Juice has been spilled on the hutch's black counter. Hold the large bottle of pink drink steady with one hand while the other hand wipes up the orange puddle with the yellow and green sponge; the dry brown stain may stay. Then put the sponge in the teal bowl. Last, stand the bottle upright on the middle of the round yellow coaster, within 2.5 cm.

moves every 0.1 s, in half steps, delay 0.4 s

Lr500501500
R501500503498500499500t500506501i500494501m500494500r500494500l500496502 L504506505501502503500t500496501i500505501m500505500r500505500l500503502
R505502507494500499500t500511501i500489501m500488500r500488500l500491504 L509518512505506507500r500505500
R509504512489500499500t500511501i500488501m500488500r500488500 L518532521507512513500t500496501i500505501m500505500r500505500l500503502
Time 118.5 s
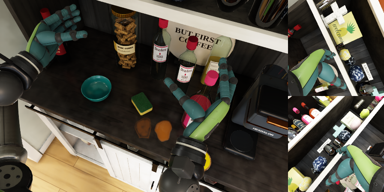C557 R532586325473484595594476522096t515488623i521606624m504606625r487607622l472604602e572662246 L465585362591483538536488408096t515512623i521394624m504394625r487393622l472396602e386651357

R513504514485502498500t500509500m500494500r500494500l500496502 L526546531507516520500t500497501i500501500m500501500r500504500l500503502
R515504518480502498500t500511501i500496501m500498500r500495500l501496502 L532554536510518524500t500491502i500504501m500501500
R518506521476502498500t500502500i500499500m500498500r500498500l501496502 L531560538513520526500t500497500i500502500m500503500
R520508522474502497500t500506500i500498500r500496500 L531564538513522526500t500494501i500503501m500502500e494568469
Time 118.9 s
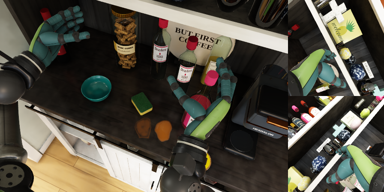C557 R533586326473487595594476523086t515496624i521597626m504598625r488598622l472598605e572661246 L467587364593486535534491406095t515508624i521399625m504398625r488398622l472398604e385654356

R520510525472502496500t501516499i500492500m500495500l500498501 L532564536513522526500t500488501i500507501m500505500e490552469
R520512525474502497500t500499500i500498500m500497500 L532562534513520526500t500499500i500501500m500501500e487536474
R521514523474502497500t500505500i500496500m500495500 L530564533513522526500t500506499i500497499
R520514522472502496500t499490500i500503499m500499500 L529564530512522527500
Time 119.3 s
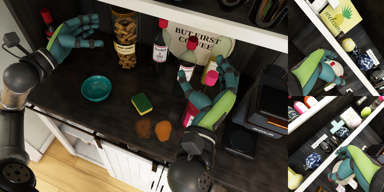C557 R536588330474503597594479526072t515505625i521591626m504593625r488592622l473593608e574656246 L474600371598501520520504402086t515502625i521403626m504401625r488401622l472401605e385670351

R518512521473502494500e503464502 L528564527512520527500m500499500
R520514522474502497500e502466501 L529564525513522526500
R521516521474502497500i500501500m500501500 L526564524513522526500
R519518520474502497500 L527566522512522527500
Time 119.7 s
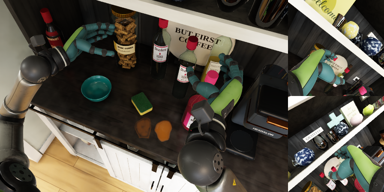C557 R541592335476522594594482528062t515511625i521587626m504588625r488590622l472592608e575649247 L481615378598518504501516401084t515502625i521403626m504402625r488401622l472401605e383679345

R519518520474502497500 L525564521513520526500
R521520521474502497500 L524566518513522526500
R519520520474502497500 L523566517513522526500
R519522520472502496500e495466504 L522570514512522527500
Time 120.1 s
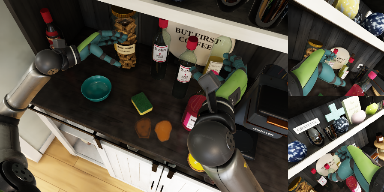C557 R545596340478541588594486530070t515504625i521589625m504589625r488590622l472592608e575642247 L487630383592538491481524405088t515505625i521402626m504402625r488401622l472401605e379678343

R519524520472502496500e500456496 L521570512512522527500
R521524516475502495500e499462497 L520568509513520526500
R521526516475502495500e496466500 L520572509513522526500
R518528517474502497500e494462499 L517572507513522526500
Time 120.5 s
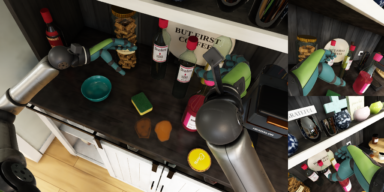C557 R550601344480558579594490531070t515504625i521589625m504589625r488590622l472592608e573637249 L492646386580556481460527412088t515505625i521402626m504402625r488401622l472401605e377673345

R519530515474502497500e491466504 L516574504513522526500
R520530513474502497500e488478509 L516574500513520526500
R517530514476502498500 L514576499513520526500
R514526512480502498500 L513572498511520525500
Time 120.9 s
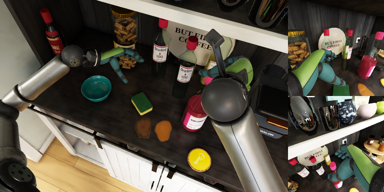C557 R554607347483573566595494532070t515504625i521589625m504589625r488590622l472592608e573628249 L495662388564573475441525423088t515505625i521402626m504402625r488401622l472401605e380671348

R511524509483500497500 L509564496511518522500
R510518506488500498500 L507550495509514517500
R507512504492500498500e496488500 L504534497505508512500
R503506502e499486497 L504518497503504506500
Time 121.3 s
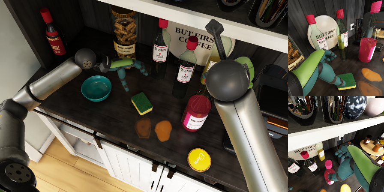C557 R558614349484585551595499531070t515504625i521589625m504589625r488590622l473592608e570623251 L498680388544586474425519437088t515505625i521402626m504402625r488401622l472401605e386673350

R502502501498500499500 L501506498
hold
L499500502500500500500
hold
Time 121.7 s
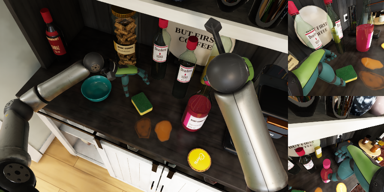C557 R560618350486589543595500531070t515504625i521589625m504589625r488590622l473592608e568621253 L499690387532592475418514445088t515505625i521402626m504402625r488401622l472401605e390675351

Ri500499500m500499500 Lt500501500m500501500l500499499
R498508503t500504500i500496500m500496500r500496500l500496501 L504508497t500498500i500501500m500501500r500503500l501502501
R500522509 L508522493t500492501i500505501m500503500
R497536517 L513538489t500500499i500502500l500497499
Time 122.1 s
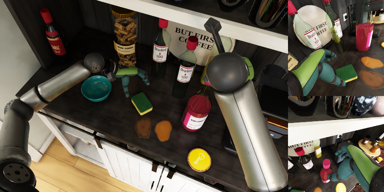C557 R560618350486589543595500531070t515504625i521589625m504589625r488590622l473592608e568620253 L499690387531592476417514445088t515505625i521402626m504402625r488401622l472401605e391676351

R497546521t501506500i500496500m500498500 L518546487t500498500i500502500l500501500
R495552525t500501500i500499500m500499500 L518552487t500487501i500507501m500505500l500502501
R495552525t500504500i500497500m500498500 L514554492500498500500t500500499i500500499m499500500
R495548522t500498500i500501500m500501500 L507552495t500495500i500502500m500502500
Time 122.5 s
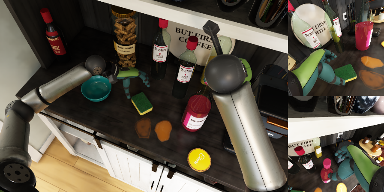C557 R560622352486589543595500531064t515507625i521586625m504586625r488586622l473588609e568621253 L500693386531592476417514445082t515501625i521404626m504404625r488404622l472402606e391677351

R496540519m500501500 L504546497t500508499i500496499m500498500
R497532514i500502500 L501536498
R497522510e499506502 L500528500m500498500
R499514506 L500516500
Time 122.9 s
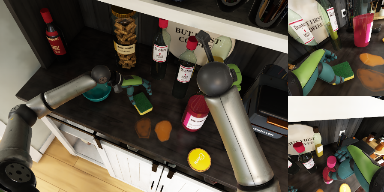C557 R559633357486589543595500531058t515511625i521583625m504584625r488586622l473587609e568627256 L503704383531592476418513445074t515496625i521408626m504406625r488404622l472404607e392681349

R501506503 L500506500
hold
hold
Ri500499500m500499500 Lt500501500i500501500m500501500
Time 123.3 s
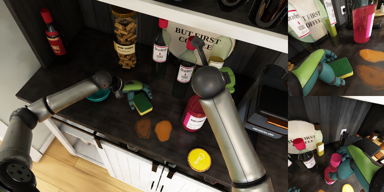C557 R558639360486589543595500531061t515509625i521585625m504585625r488586622l473587609e567631257 L503712383531592476418514445082t515502625i521405625m504405625r488404622l472404606e392684347

Rt500505500i500494500m500494500r500494500l500495500 Lt500496500i500506500m500506500r500506500l500505502
Rt500511500i500488500m500488500r500488500l500489500 Lt500490500i500512500m500512500r500512500l500511503
Rt500511500i500488500m500488500r500488500l500489500 Li500512500m500512500r500512500
Rt500510500i500488500m500488500r500488500l500490500 Lt500491499i500512500m500512500r500512500l500510501
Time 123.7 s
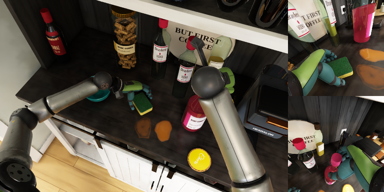C557 R558639360486589543595500531062t515509625i521585625m504585625r488586622l473587609e567631257 L503712383531592476418514445082t515502625i521405625m504405625r488404622l472404606e392685346

Rt500510500i500501500m500488500r500488500l500490500 Lt500491500i500512500m500512500r500512500l500511500
Rt500510500m500488500r500488500l500489500 Lt500490500i500512500m500512500r500512500l500511500
Rt500511500m500500499r500494500l500490500 Lt499489500i500505500m500505500r500507500l500509500
Rt500506498i500492499m500497498r500499500l500498500 Lt499501500i500506500m500506500r500505500l500504500
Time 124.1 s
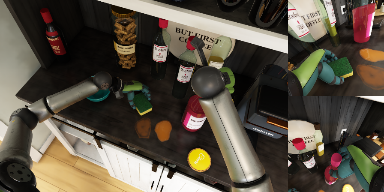C557 R559639360486589543595500531041t515519625i521575626m504574625r488574622l473576610e567631257 L503712383531592476418514445062t515494625i521417625m504417625r488416622l472414609e392685346

Rt502517493i500484497m500493496 Lt499493499i500505499m500503499r500507500l500505500
Rt503526489i499479495m501484494 Lt500479497i500513497m500507498r500508500
Rt503525490i499484496m501487495 Lt502464493i499517495m500509497
Rt502521493i499488497m500489496 Lt502463491i499518495m501511497r500507499l500504500
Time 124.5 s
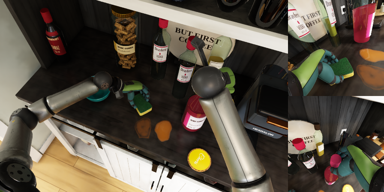C557 R559639360486589543595500531031t515527625i521577626m504570627r488562622l472564610e567631257 L503712383531592476418514445048t516489625i521426626m504426626r487426622l472427610e392685346

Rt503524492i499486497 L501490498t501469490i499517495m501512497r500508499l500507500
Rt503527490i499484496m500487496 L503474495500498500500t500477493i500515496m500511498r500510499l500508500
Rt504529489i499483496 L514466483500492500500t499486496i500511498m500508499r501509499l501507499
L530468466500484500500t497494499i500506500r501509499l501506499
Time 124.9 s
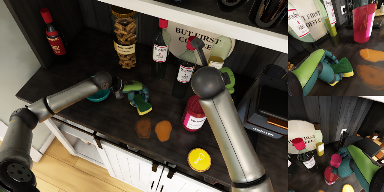C557 R559639360486589543595500531027t515528624i521571625m504569625r488564622l472566610e567631257 L503712383531592476418514445029t517477624i521435624m504431624r487431622l472430610e392685346

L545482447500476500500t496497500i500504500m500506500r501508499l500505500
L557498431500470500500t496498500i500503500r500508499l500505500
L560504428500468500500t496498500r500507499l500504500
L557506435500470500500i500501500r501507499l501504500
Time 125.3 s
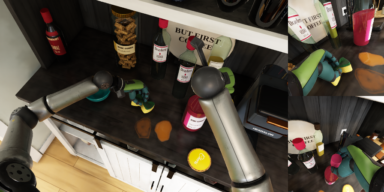C557 R559639360486589543595499531027t515528624i521571625m503568625r488564622l472566610e567631257 L506707381532592477420513441013t520469622i520443623m504438624r487438622l472439609e393684347

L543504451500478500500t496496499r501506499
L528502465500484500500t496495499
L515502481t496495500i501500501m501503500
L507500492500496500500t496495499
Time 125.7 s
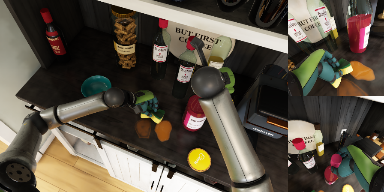C557 R559639360486589543595499531027t515528624i521571625m503569625r488564622l472566610e567631257 L518706366536592485435513426019t519476624i520444624m503440625r486443623l472444609e401691345

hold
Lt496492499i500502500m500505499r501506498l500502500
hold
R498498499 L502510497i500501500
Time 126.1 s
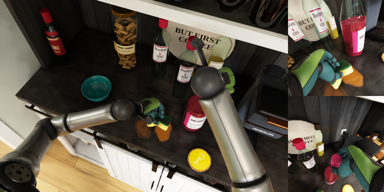C557 R559639360486589543595499531027t515528624i521571625m503569625r488564622l472566610e567631257 L523706360538592488442513419023t519480625i521444625m504440626r487444623l473446610e411697342

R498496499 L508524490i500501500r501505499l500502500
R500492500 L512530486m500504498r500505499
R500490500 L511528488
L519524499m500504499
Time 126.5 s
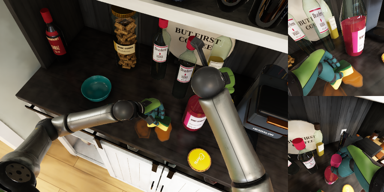C557 R559639360486589543595499531027t515528624i521571625m503569625r488564622l472566610e567631257 L523706360538592489443513419022t519480625i521446625m504441627r487446623l472447610e411698342

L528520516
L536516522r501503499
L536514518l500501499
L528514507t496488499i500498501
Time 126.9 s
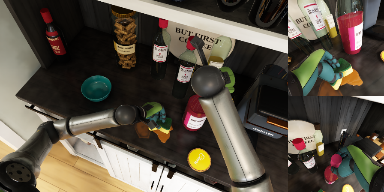C557 R558639360486589543595500531027t514528624i520571625m503569626r488564622l472566610e567631257 L526711358538592489443514419021t518481626i521447625m504443625r486448623l472448610e412700340

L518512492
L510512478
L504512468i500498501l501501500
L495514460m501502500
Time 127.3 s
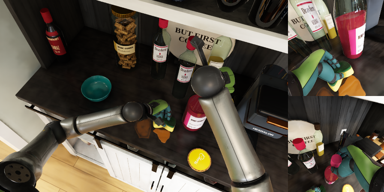C557 R558639360486589543595500531027t514528624i520571625m503569626r488564622l472566610e567631257 L532712362537592489443513419022t519483626i521449624m503445625r487449623l472449609e418700341

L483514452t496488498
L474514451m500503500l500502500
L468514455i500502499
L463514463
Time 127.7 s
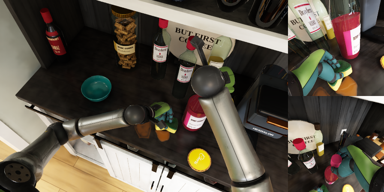C557 R558639360486589543595500531027t514528624i520571625m503569626r488564622l472566610e567631257 L533712358538592489443514419021t519482626i521448625m503444625r487448623l472449609e420701340

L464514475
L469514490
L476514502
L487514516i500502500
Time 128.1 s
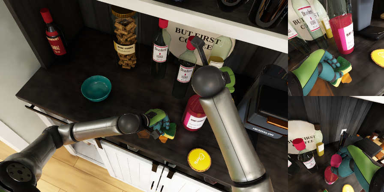C557 R559639360486589543595500531027t514528624i520571625m503569626r488564622l472566610e567631257 L528712350539592490443515419019t519478626i521446626m503442627r486446624l472450610e416703337

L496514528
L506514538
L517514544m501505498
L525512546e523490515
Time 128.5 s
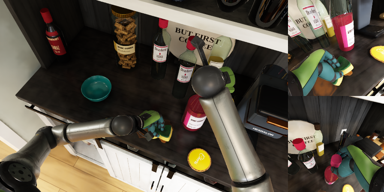C557 R559639360486589543595500531027t514528624i520571625m503569626r488564622l472566610e567631257 L523712349539592489443515419019t521478626i521446626m503442627r486446624l472451609e410703336

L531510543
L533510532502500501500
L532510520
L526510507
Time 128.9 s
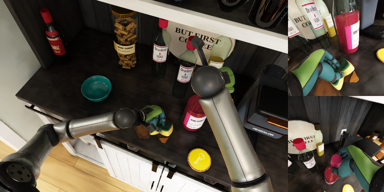C557 R558639360486589543595500531027t514528624i520571625m503569626r488564622l472566610e567631257 L526712356538592488443513419021t522482626i521449625m503444626r487449623l472451609e412702338

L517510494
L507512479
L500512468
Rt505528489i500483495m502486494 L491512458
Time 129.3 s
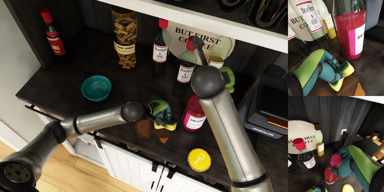C557 R558639360486589543595500531027t514528624i520571625m503569626r488564622l472566610e567631257 L532712362538592488442513419022t521483626i521449625m504444626r487449623l472451609e418700341

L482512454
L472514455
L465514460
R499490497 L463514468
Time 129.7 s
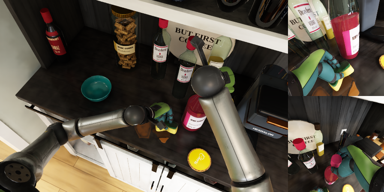C557 R558639360486589543595500531027t514528624i520571625m503569626r488564622l472566610e567631257 L533712357538592489443514419021t520482626i521449625m504443627r487449623l472451609e420701339

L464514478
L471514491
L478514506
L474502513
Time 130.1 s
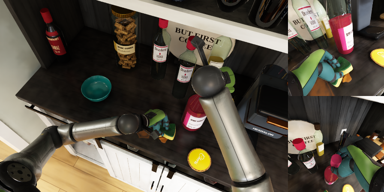C557 R559639360486589543595500531027t514528624i521571625m504569626r488564622l472566610e567631257 L527712349539592490443515420020t520479626i522446626m504441627r486447623l472451609e415703337

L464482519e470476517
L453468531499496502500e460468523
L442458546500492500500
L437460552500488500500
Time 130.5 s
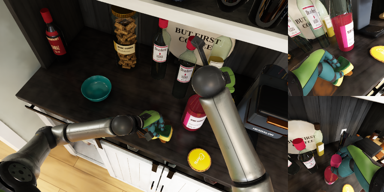C557 R559639360486589543595500531027t514528624i521571625m504569626r488564622l472566610e567631257 L523712349539591489442515420020t521479626i522446626m504441627r486446624l472451609e410703336

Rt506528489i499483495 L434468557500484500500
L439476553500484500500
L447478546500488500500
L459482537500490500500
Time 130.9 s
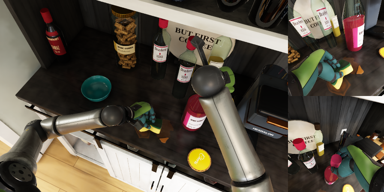C557 R559639360486589543595500531027t514528624i521571625m504569626r488564622l472566610e567631257 L512705357539592490446514417019t519479626i521448626m504443627r486447623l472451609e401697340

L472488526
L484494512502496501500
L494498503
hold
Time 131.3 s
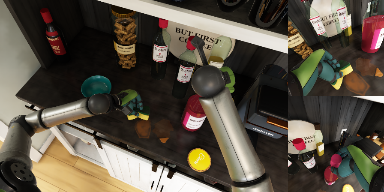C557 R559639360486589543595500531027t515528624i521571625m504568626r488564622l472566610e567631257 L500699369539592494455514412018t519479626i521448626m504443627r486447623l472451609e390690341

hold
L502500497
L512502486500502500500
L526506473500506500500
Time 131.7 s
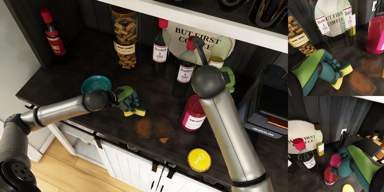C557 R559639360486589543595500531027t515528624i521571625m504568626r488564622l472566610e567631257 L497699371539592496457514411018t519478625i521448626m504444627r486447623l472451609e387688342

L543512460500508500500
L558518445500510500500
L566520438500514500500
L571522434500514500500
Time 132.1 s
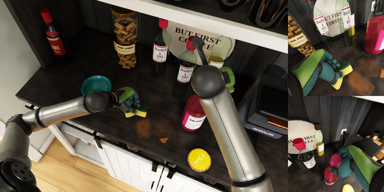C557 R558639360486589543595500531027t515528624i521571625m504568626r488564622l472566610e567631257 L499699369539592495456514411018t519478625i521448626m504444627r486447623l472451609e388688342

L565522440500512500500e563528494
L557524447500510500500
L543528460500506500500
L535532467498504499500
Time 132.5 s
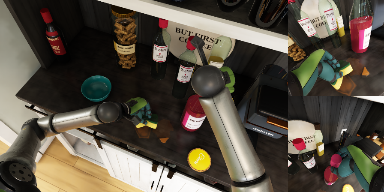C557 R558639360486589543595500531027t515528624i521571625m504568626r488564622l472566610e567631257 L512703357538592492448514416018t519478625i521448626m504444627r486447623l472451609e399695341

L522530478
L516526484
L516522493
L518520501i500499500
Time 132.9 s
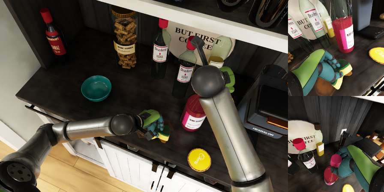C557 R558639360486589543595500531027t515528624i521571625m504568626r488564622l472566610e567631257 L523709347538592489443514419017t519478625i521448626m504444626r486447623l472451609e411701338

L522518501
L523516497
L522516489
L520514484
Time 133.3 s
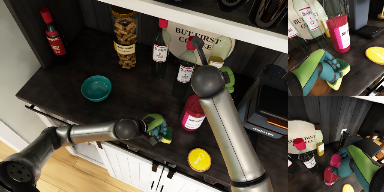C557 R558639360486589543595500531027t515528624i521571625m504568626r488564622l472566610e567631257 L527711345538592489443514419015t519479626i521450625m504448624r487450622l472451609e414704336

L515516481
L508516477
L500516475
L496516475
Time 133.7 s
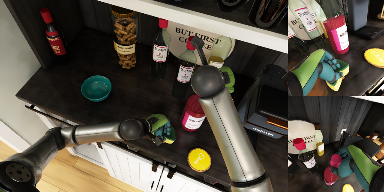C557 R558639360486589543595500531027t515528624i521571625m504568626r488564622l472566610e567631257 L530712344538592489443514419015t519479626i521450624m504449624r487451621l472451609e419705336

L490516476
L486516481
L482516488
L479518493
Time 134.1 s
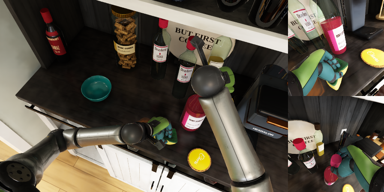C557 R558639360486589543595500531027t515528624i521571625m504568626r488564622l472566610e567631257 L531711341538592490443515419016t518478625i521449625m504447624r487450622l472451609e420706334

L479516500
L481516505
L484516512e480492507
L489516516
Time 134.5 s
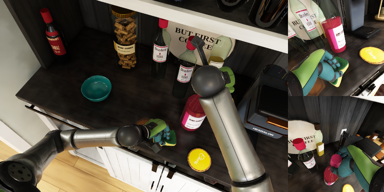C557 R559639360486589543595500531027t515528624i521571625m504568626r488564622l472566610e567631257 L528711339539592490443515419015t519476625i521447626m504445626r487447623l472451609e418706334

L496516519498500503500
L502516517
L507514516
L511514513
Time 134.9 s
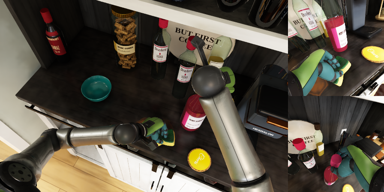C557 R559639360486589543595500531027t515528624i521571625m504568626r488564622l472566610e567631257 L526711341539591489443515419015t521476625i521447626m504445626r487447623l472451609e414705335

L515514506
L518514501
L516514495
L511510492
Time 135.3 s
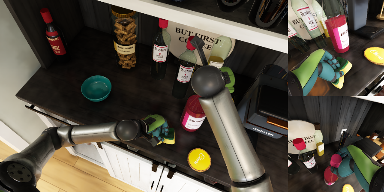C557 R558639360486589543595500531027t515528624i521571625m504568626r488564622l472566610e567631257 L528712344538592489442514419015t522477625i521449625m504447625r487449622l472451609e415704336

L493494501
L472476517
L450468536500496500500
L434466548500492500500
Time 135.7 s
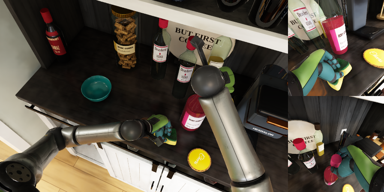C557 R558639360486589543595500531027t515528624i521571625m504568626r488564622l472566610e567631257 L531712344538592489442514419015t520479626i521450624m504448624r487450622l472451609e419705336

L429468554498490499500e432466519
L428476556499488497500e427464516
L427480558501488498500
L427480558502488501500
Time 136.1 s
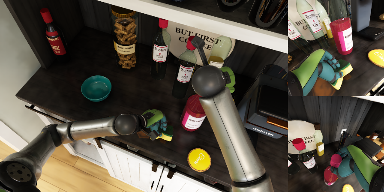C557 R559639360486589543595500531027t515528624i521571625m504568626r488564622l472566610e567631257 L524706349538592489444513418017t519479625i521448625m504445626r487448623l472451609e415702338

L438482550502490501500
Rt504527490i500482495m500487495 L447486542500492500500
L460488530500494500500
L473492519500496500500
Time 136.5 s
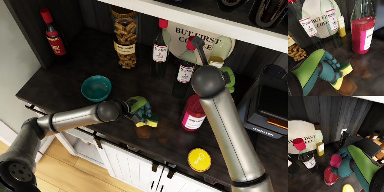C557 R558639360486589543595500531027t515528624i521571625m504568626r488564622l472566610e567631257 L508701362539592493452514414017t519478625i521448625m504444626r487448623l472451609e399695341

hold
hold
L500500500
hold
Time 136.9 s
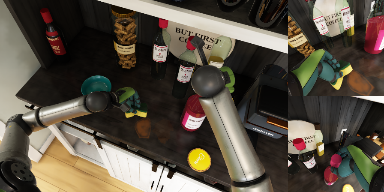C557 R558639360486589543595500531027t515527624i521570625m503568626r488564622l472566610e567631257 L498699370539592495456514411017t519478625i521448625m504444626r487448623l472451609e388688342

L496498500500498500500
R499482497 L484494507500494500500
R499474497 L468490516500490500500
R499468497 L449484526500486500500
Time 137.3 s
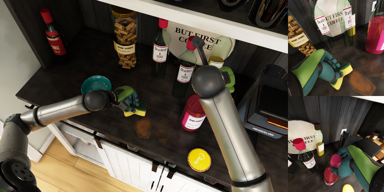C557 R559639360486589543595500531027t515527624i521570625m503568626r488564622l472566610e567631257 L497699371539592495457514411017t519478625i521448625m504444626r487448623l472451609e387687342

R498460495 L435478535500482500500
R498468495 L427478541500480500500e441452490
L417478546500478500500
L414482548502480501500
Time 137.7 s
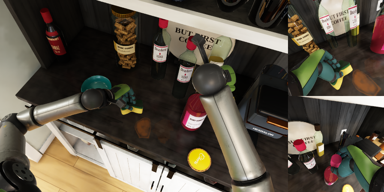C557 R559637361486589543595500531027t514527624i521570625m503568626r488564622l472566610e566630258 L492697374540592497462514409017t519478625i521448625m504444626r487448623l472451609e384686341

L415488549502482501500
L415494549500482500500
L417500546500484500500
L427506540499486502500
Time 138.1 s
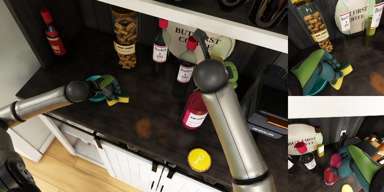C557 R558634360486589543595500531027t514527624i521570625m503568626r488564622l472566610e566628258 L476693384540592503476513404017t519478625i521448625m504444626r487448623l472451609e372676339

L443514532499490502500
L463524521502494501500
L481534510
L492538502500498500500
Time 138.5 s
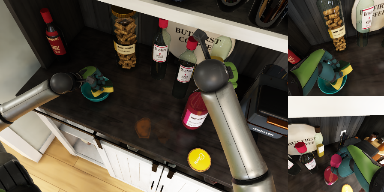C557 R559634360486589543595500531027t514527624i521570625m503568626r488564622l472566610e566628258 L458692395539592508489514402017t519478625i521448625m504444626r487448623l472451609e363675331

L497540501
L500536500e499510490
L498528499e498506492
L499516497
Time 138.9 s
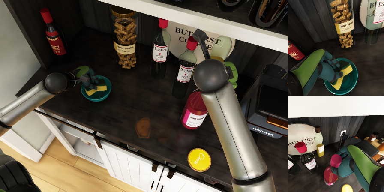C557 R558634360486589543595500531027t514527624i521570625m503568626r488564622l472566610e566628258 L451698400538592510492514401017t519478625i521448625m504444626r487448623l472451609e361680325

hold
hold
hold
hold
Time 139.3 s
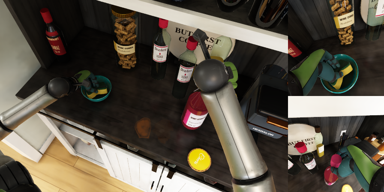C557 R558634360486589543595500531027t514527624i521570625m503568626r488564622l472566610e566628258 L451705400538592510493513401017t519478625i521448625m504444626r487448623l472451609e361682323

hold
R500488496
hold
hold
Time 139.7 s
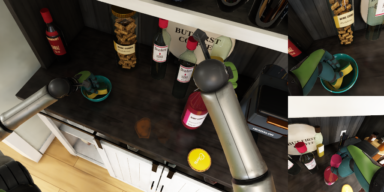C557 R558634360486589543595500531027t514527624i521570625m503568626r488564622l472566610e566628258 L451705399538592510493513401017t519478625i521448625m504444626r487448623l472451609e361683323

hold
R499490497
L500498500t496497499i500491502m500495500r500494500l497491502
Lt496508499i500479502m500481500r499476501l498480503
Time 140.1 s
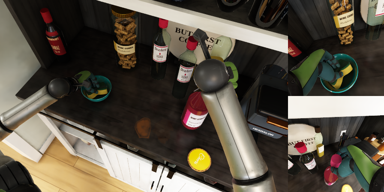C557 R559633360486589543595500531027t514527624i521570625m503568626r488564622l472566610e566628258 L451705399538592510493513401017t519478625i521448625m504444626r487448623l472451609e361683323

Lt496514499i500471500m500470499r501468499l501470501
R499490493 Lt496513499i500479499r501475497l502470498
R501490487 L498498499t497509499i500483499m501482498r502487497l503477496
R503488479 Lt498506499i500491499m500494499r501494499l503488497
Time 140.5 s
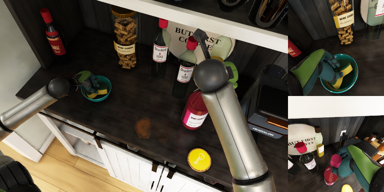C557 R559633360486589543595500531027t514527624i521570625m503568626r488564622l472566610e566628258 L451705400538592510493513401023t519480625i521443626m504440627r486443624l470446611e361683323

R503488470t506527490i499482494 L498498499t500501500m500499500r500498500l502493498
R504488461500498500500 Lt500499500m500502500r500499500l500495498
R506488453 Lt501498500
R507488442500496500500e533504457 L501496498m500501500l499500500
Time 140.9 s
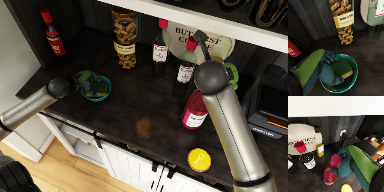C557 R559633359486589543595500531027t514528624i521570625m503568626r488564622l472566610e566628257 L451705400538592510493513401067t515495624i521416626m504411625r487414622l473412610e361683323

R509488434500496500500e537506450 L501492498t500499500l499501500
R510488425500496500500e537508445 L499480497
R509490423500496500500e537510443 L497464496l499500500
R509492427500496500500e531508444 L496442491
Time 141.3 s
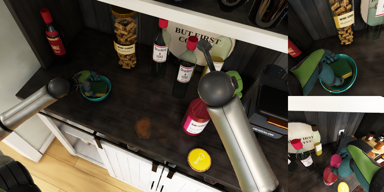C557 R560633350485589543595500532027t516527624i521570625m503567626r488564622l472566610e571630252 L451705400538592510493513401068t515495624i521413625m504412625r487412622l474409608e361683323

R508490431500496500500e527508447 L492424482
R507490442499496502500e521506454 L484420463
R507492451e517504461 L477420446
R504492461498498499500e512502470 L474432440
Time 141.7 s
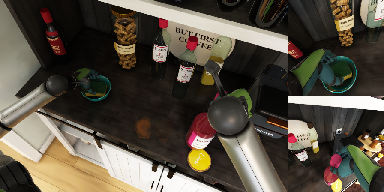C557 R561633334484589543594500535027t516527624i521570625m503567626r488564622l472566610e579632240 L451699399538592510493513401067t515494624i521412625m504413625r487412622l474413610e361681324

R503490470t503528490e509500475 L473446441
R503490479500498500500e506500481 L478464453
R501490487e505500487 L487476470
R499490493e501498494 L494488485
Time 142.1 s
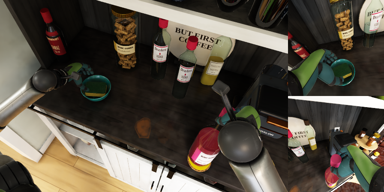C557 R563633323483589542593500537027t516527624i521570625m503567625r488564622l472566610e584635230 L447681390538592510493514401067t515494624i521412625m504413625r487412622l473413610e359678324

Re501496498
hold
hold
R499502497 L498500499
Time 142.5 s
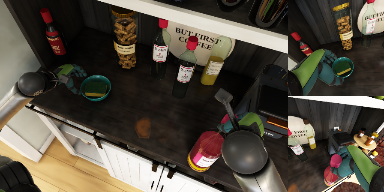C557 R563633319482589542592500539027t514527624i521570625m503567626r488564622l472566610e585635226 L443674382538592510493514401067t515494624i521412625m504413625r487412622l473413610e358680321

R497514496
R497516496
R499508497
R499504497
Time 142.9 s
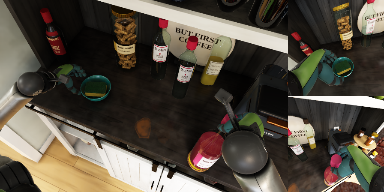C557 R563633319482589542592500538027t514527624i521570625m503567626r488564622l472566610e585635226 L443674382538592510493513401067t515494624i521412625m504413625r487412622l473413610e358680321

R499504497
R499504497
hold
hold
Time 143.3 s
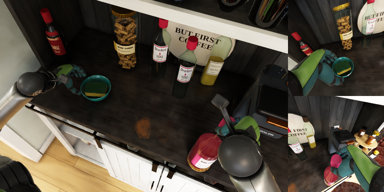C557 R563637319483589542592500538027t515527624i521570625m503567625r488564622l472566610e586638225 L443674382538592510493513401067t515494624i521412625m504413625r487412622l473413610e358680321

hold
R500510500t502515496i499491498m501494498
Rt499500500i500500501m500500501
Rt500499500i500501500m500501500r500501500l500501500
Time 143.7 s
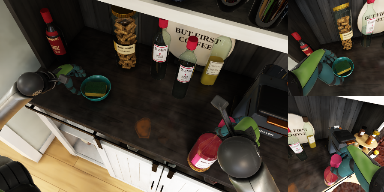C557 R563638319483589542592500538026t515527624i521570625m503567625r488564622l472566610e586639225 L443674382538592510493513401067t515494624i521412625m504413625r487412622l473413610e358680321

R500506500t499498500i500501500m499502500r500502500l500502500
Ri500501499m500502499r500503500l500503500
Rt500497500i500502500m500503500r500504500l500504500
R499498497t500491500i500508500m500508500r500510500l500512500
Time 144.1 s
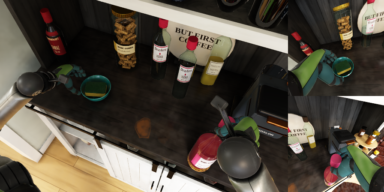C557 R563638319483589542592499538029t516526624i521571626m504568626r488564622l472566610e586639225 L443674382538592510493513401067t515494624i521412625m504413625r487412622l473413610e358680321

Rt500486500i500516500m500513500r500511500l500515500
Rt500483500i500518500m500516500r500515500l500518499
R500498500t500484500i500515500m501515500r500514500l500514498
Rt500490500i500506500r500514500
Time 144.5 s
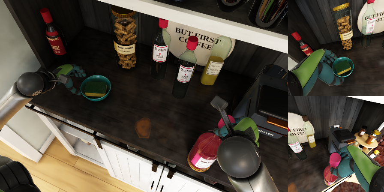C557 R563639319483589542592500538034t515524624i521574625m503570625r488568622l472570610e586639225 L443674382538592510493513401067t515494624i521412625m504413625r487412622l473413610e358680321

R501496498i500501500l500504499
R504486493i500497500
R506472485e503480490
R508456477e503470486
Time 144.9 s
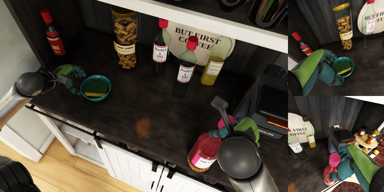C557 R563638318483589542592500538072t515505625i521594626m504589625r487585622l472591609e586639225 L443674382538592510493513401067t515494624i521412625m504413625r487412622l473413610e358680321

R509444471e503466483
R507440458e505452466
R500446447e506440448
R491458438e505446441
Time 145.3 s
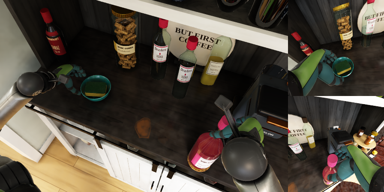C557 R563634316483589542592500538075t515502624i521592626m504591625r487592622l472593608e586637224 L443674382538592510493513401067t515494624i521412625m504413625r487412622l473413610e358680321

R487470438e504458440
R486482451e500468450
R491490467e500480468
R494496485
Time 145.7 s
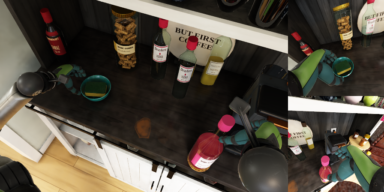C557 R564622306483589542592500538075t515502624i521592626m504591625r487592622l472592608e587627217 L443674382538592510493513401067t515494624i521412625m504413625r487412622l473413610e358680321

hold
R500500500
hold
hold
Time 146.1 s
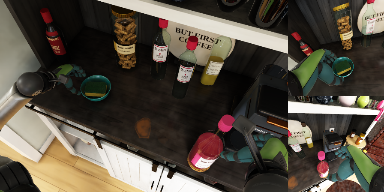C557 R561618297483589542592500538075t515502624i521592626m504591625r487592622l472592608e587620206 L443674382538592510493513401067t515494624i521412625m504413625r487412622l473413610e358680321

hold
R502500501
R502502501
hold
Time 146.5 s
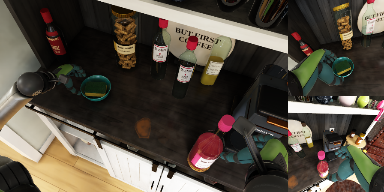C557 R561618296483589542592500538075t515502624i521592626m504591625r487592622l472592608e587619205 L443674382538592510493513401067t515494624i521412625m504413625r487412622l473413610e358680321

hold
hold
hold
hold
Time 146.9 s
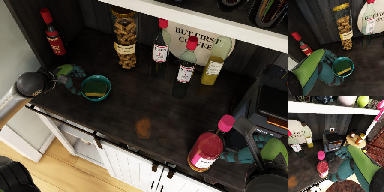C557 R561618297482589542592500538075t515502624i521592626m504591625r487592622l472592608e587620205 L443674382538592510493513401067t515494624i521412625m504413625r487412622l473413610e358680321

hold
hold
hold
hold
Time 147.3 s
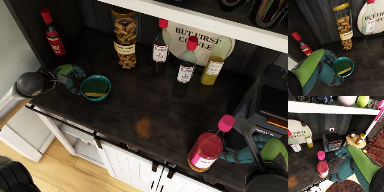C557 R561618297482589542592500538075t515502624i521592626m504591625r487592622l472592608e587620205 L443674382538592510493513401067t515494624i521412625m504413625r487412622l473413610e358680321

hold
hold
hold
hold
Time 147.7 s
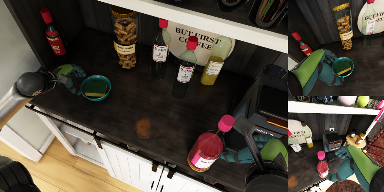C557 R561618297483589542592500538075t515502624i521592626m504591625r487592622l472592608e587620205 L443674382538592510493513401067t515494624i521412625m504413625r487412622l473413610e358680321

hold
hold
hold
hold
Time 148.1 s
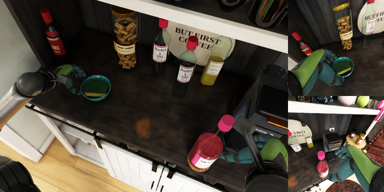C557 R561618297483589542592500538075t515502624i521592626m504591625r487592622l472592608e587620205 L443674382538592510493513401067t515494624i521412625m504413625r487412622l473413610e358680321

hold
hold
hold
hold
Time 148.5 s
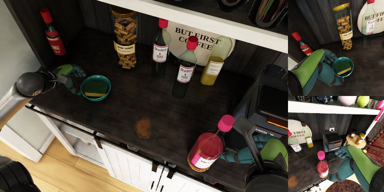C557 R561618297483589542592500538075t515502624i521592626m504591625r487592622l472592608e587620205 L443674382538592510493513401067t515494624i521412625m504413625r487412622l473413610e358680321

done
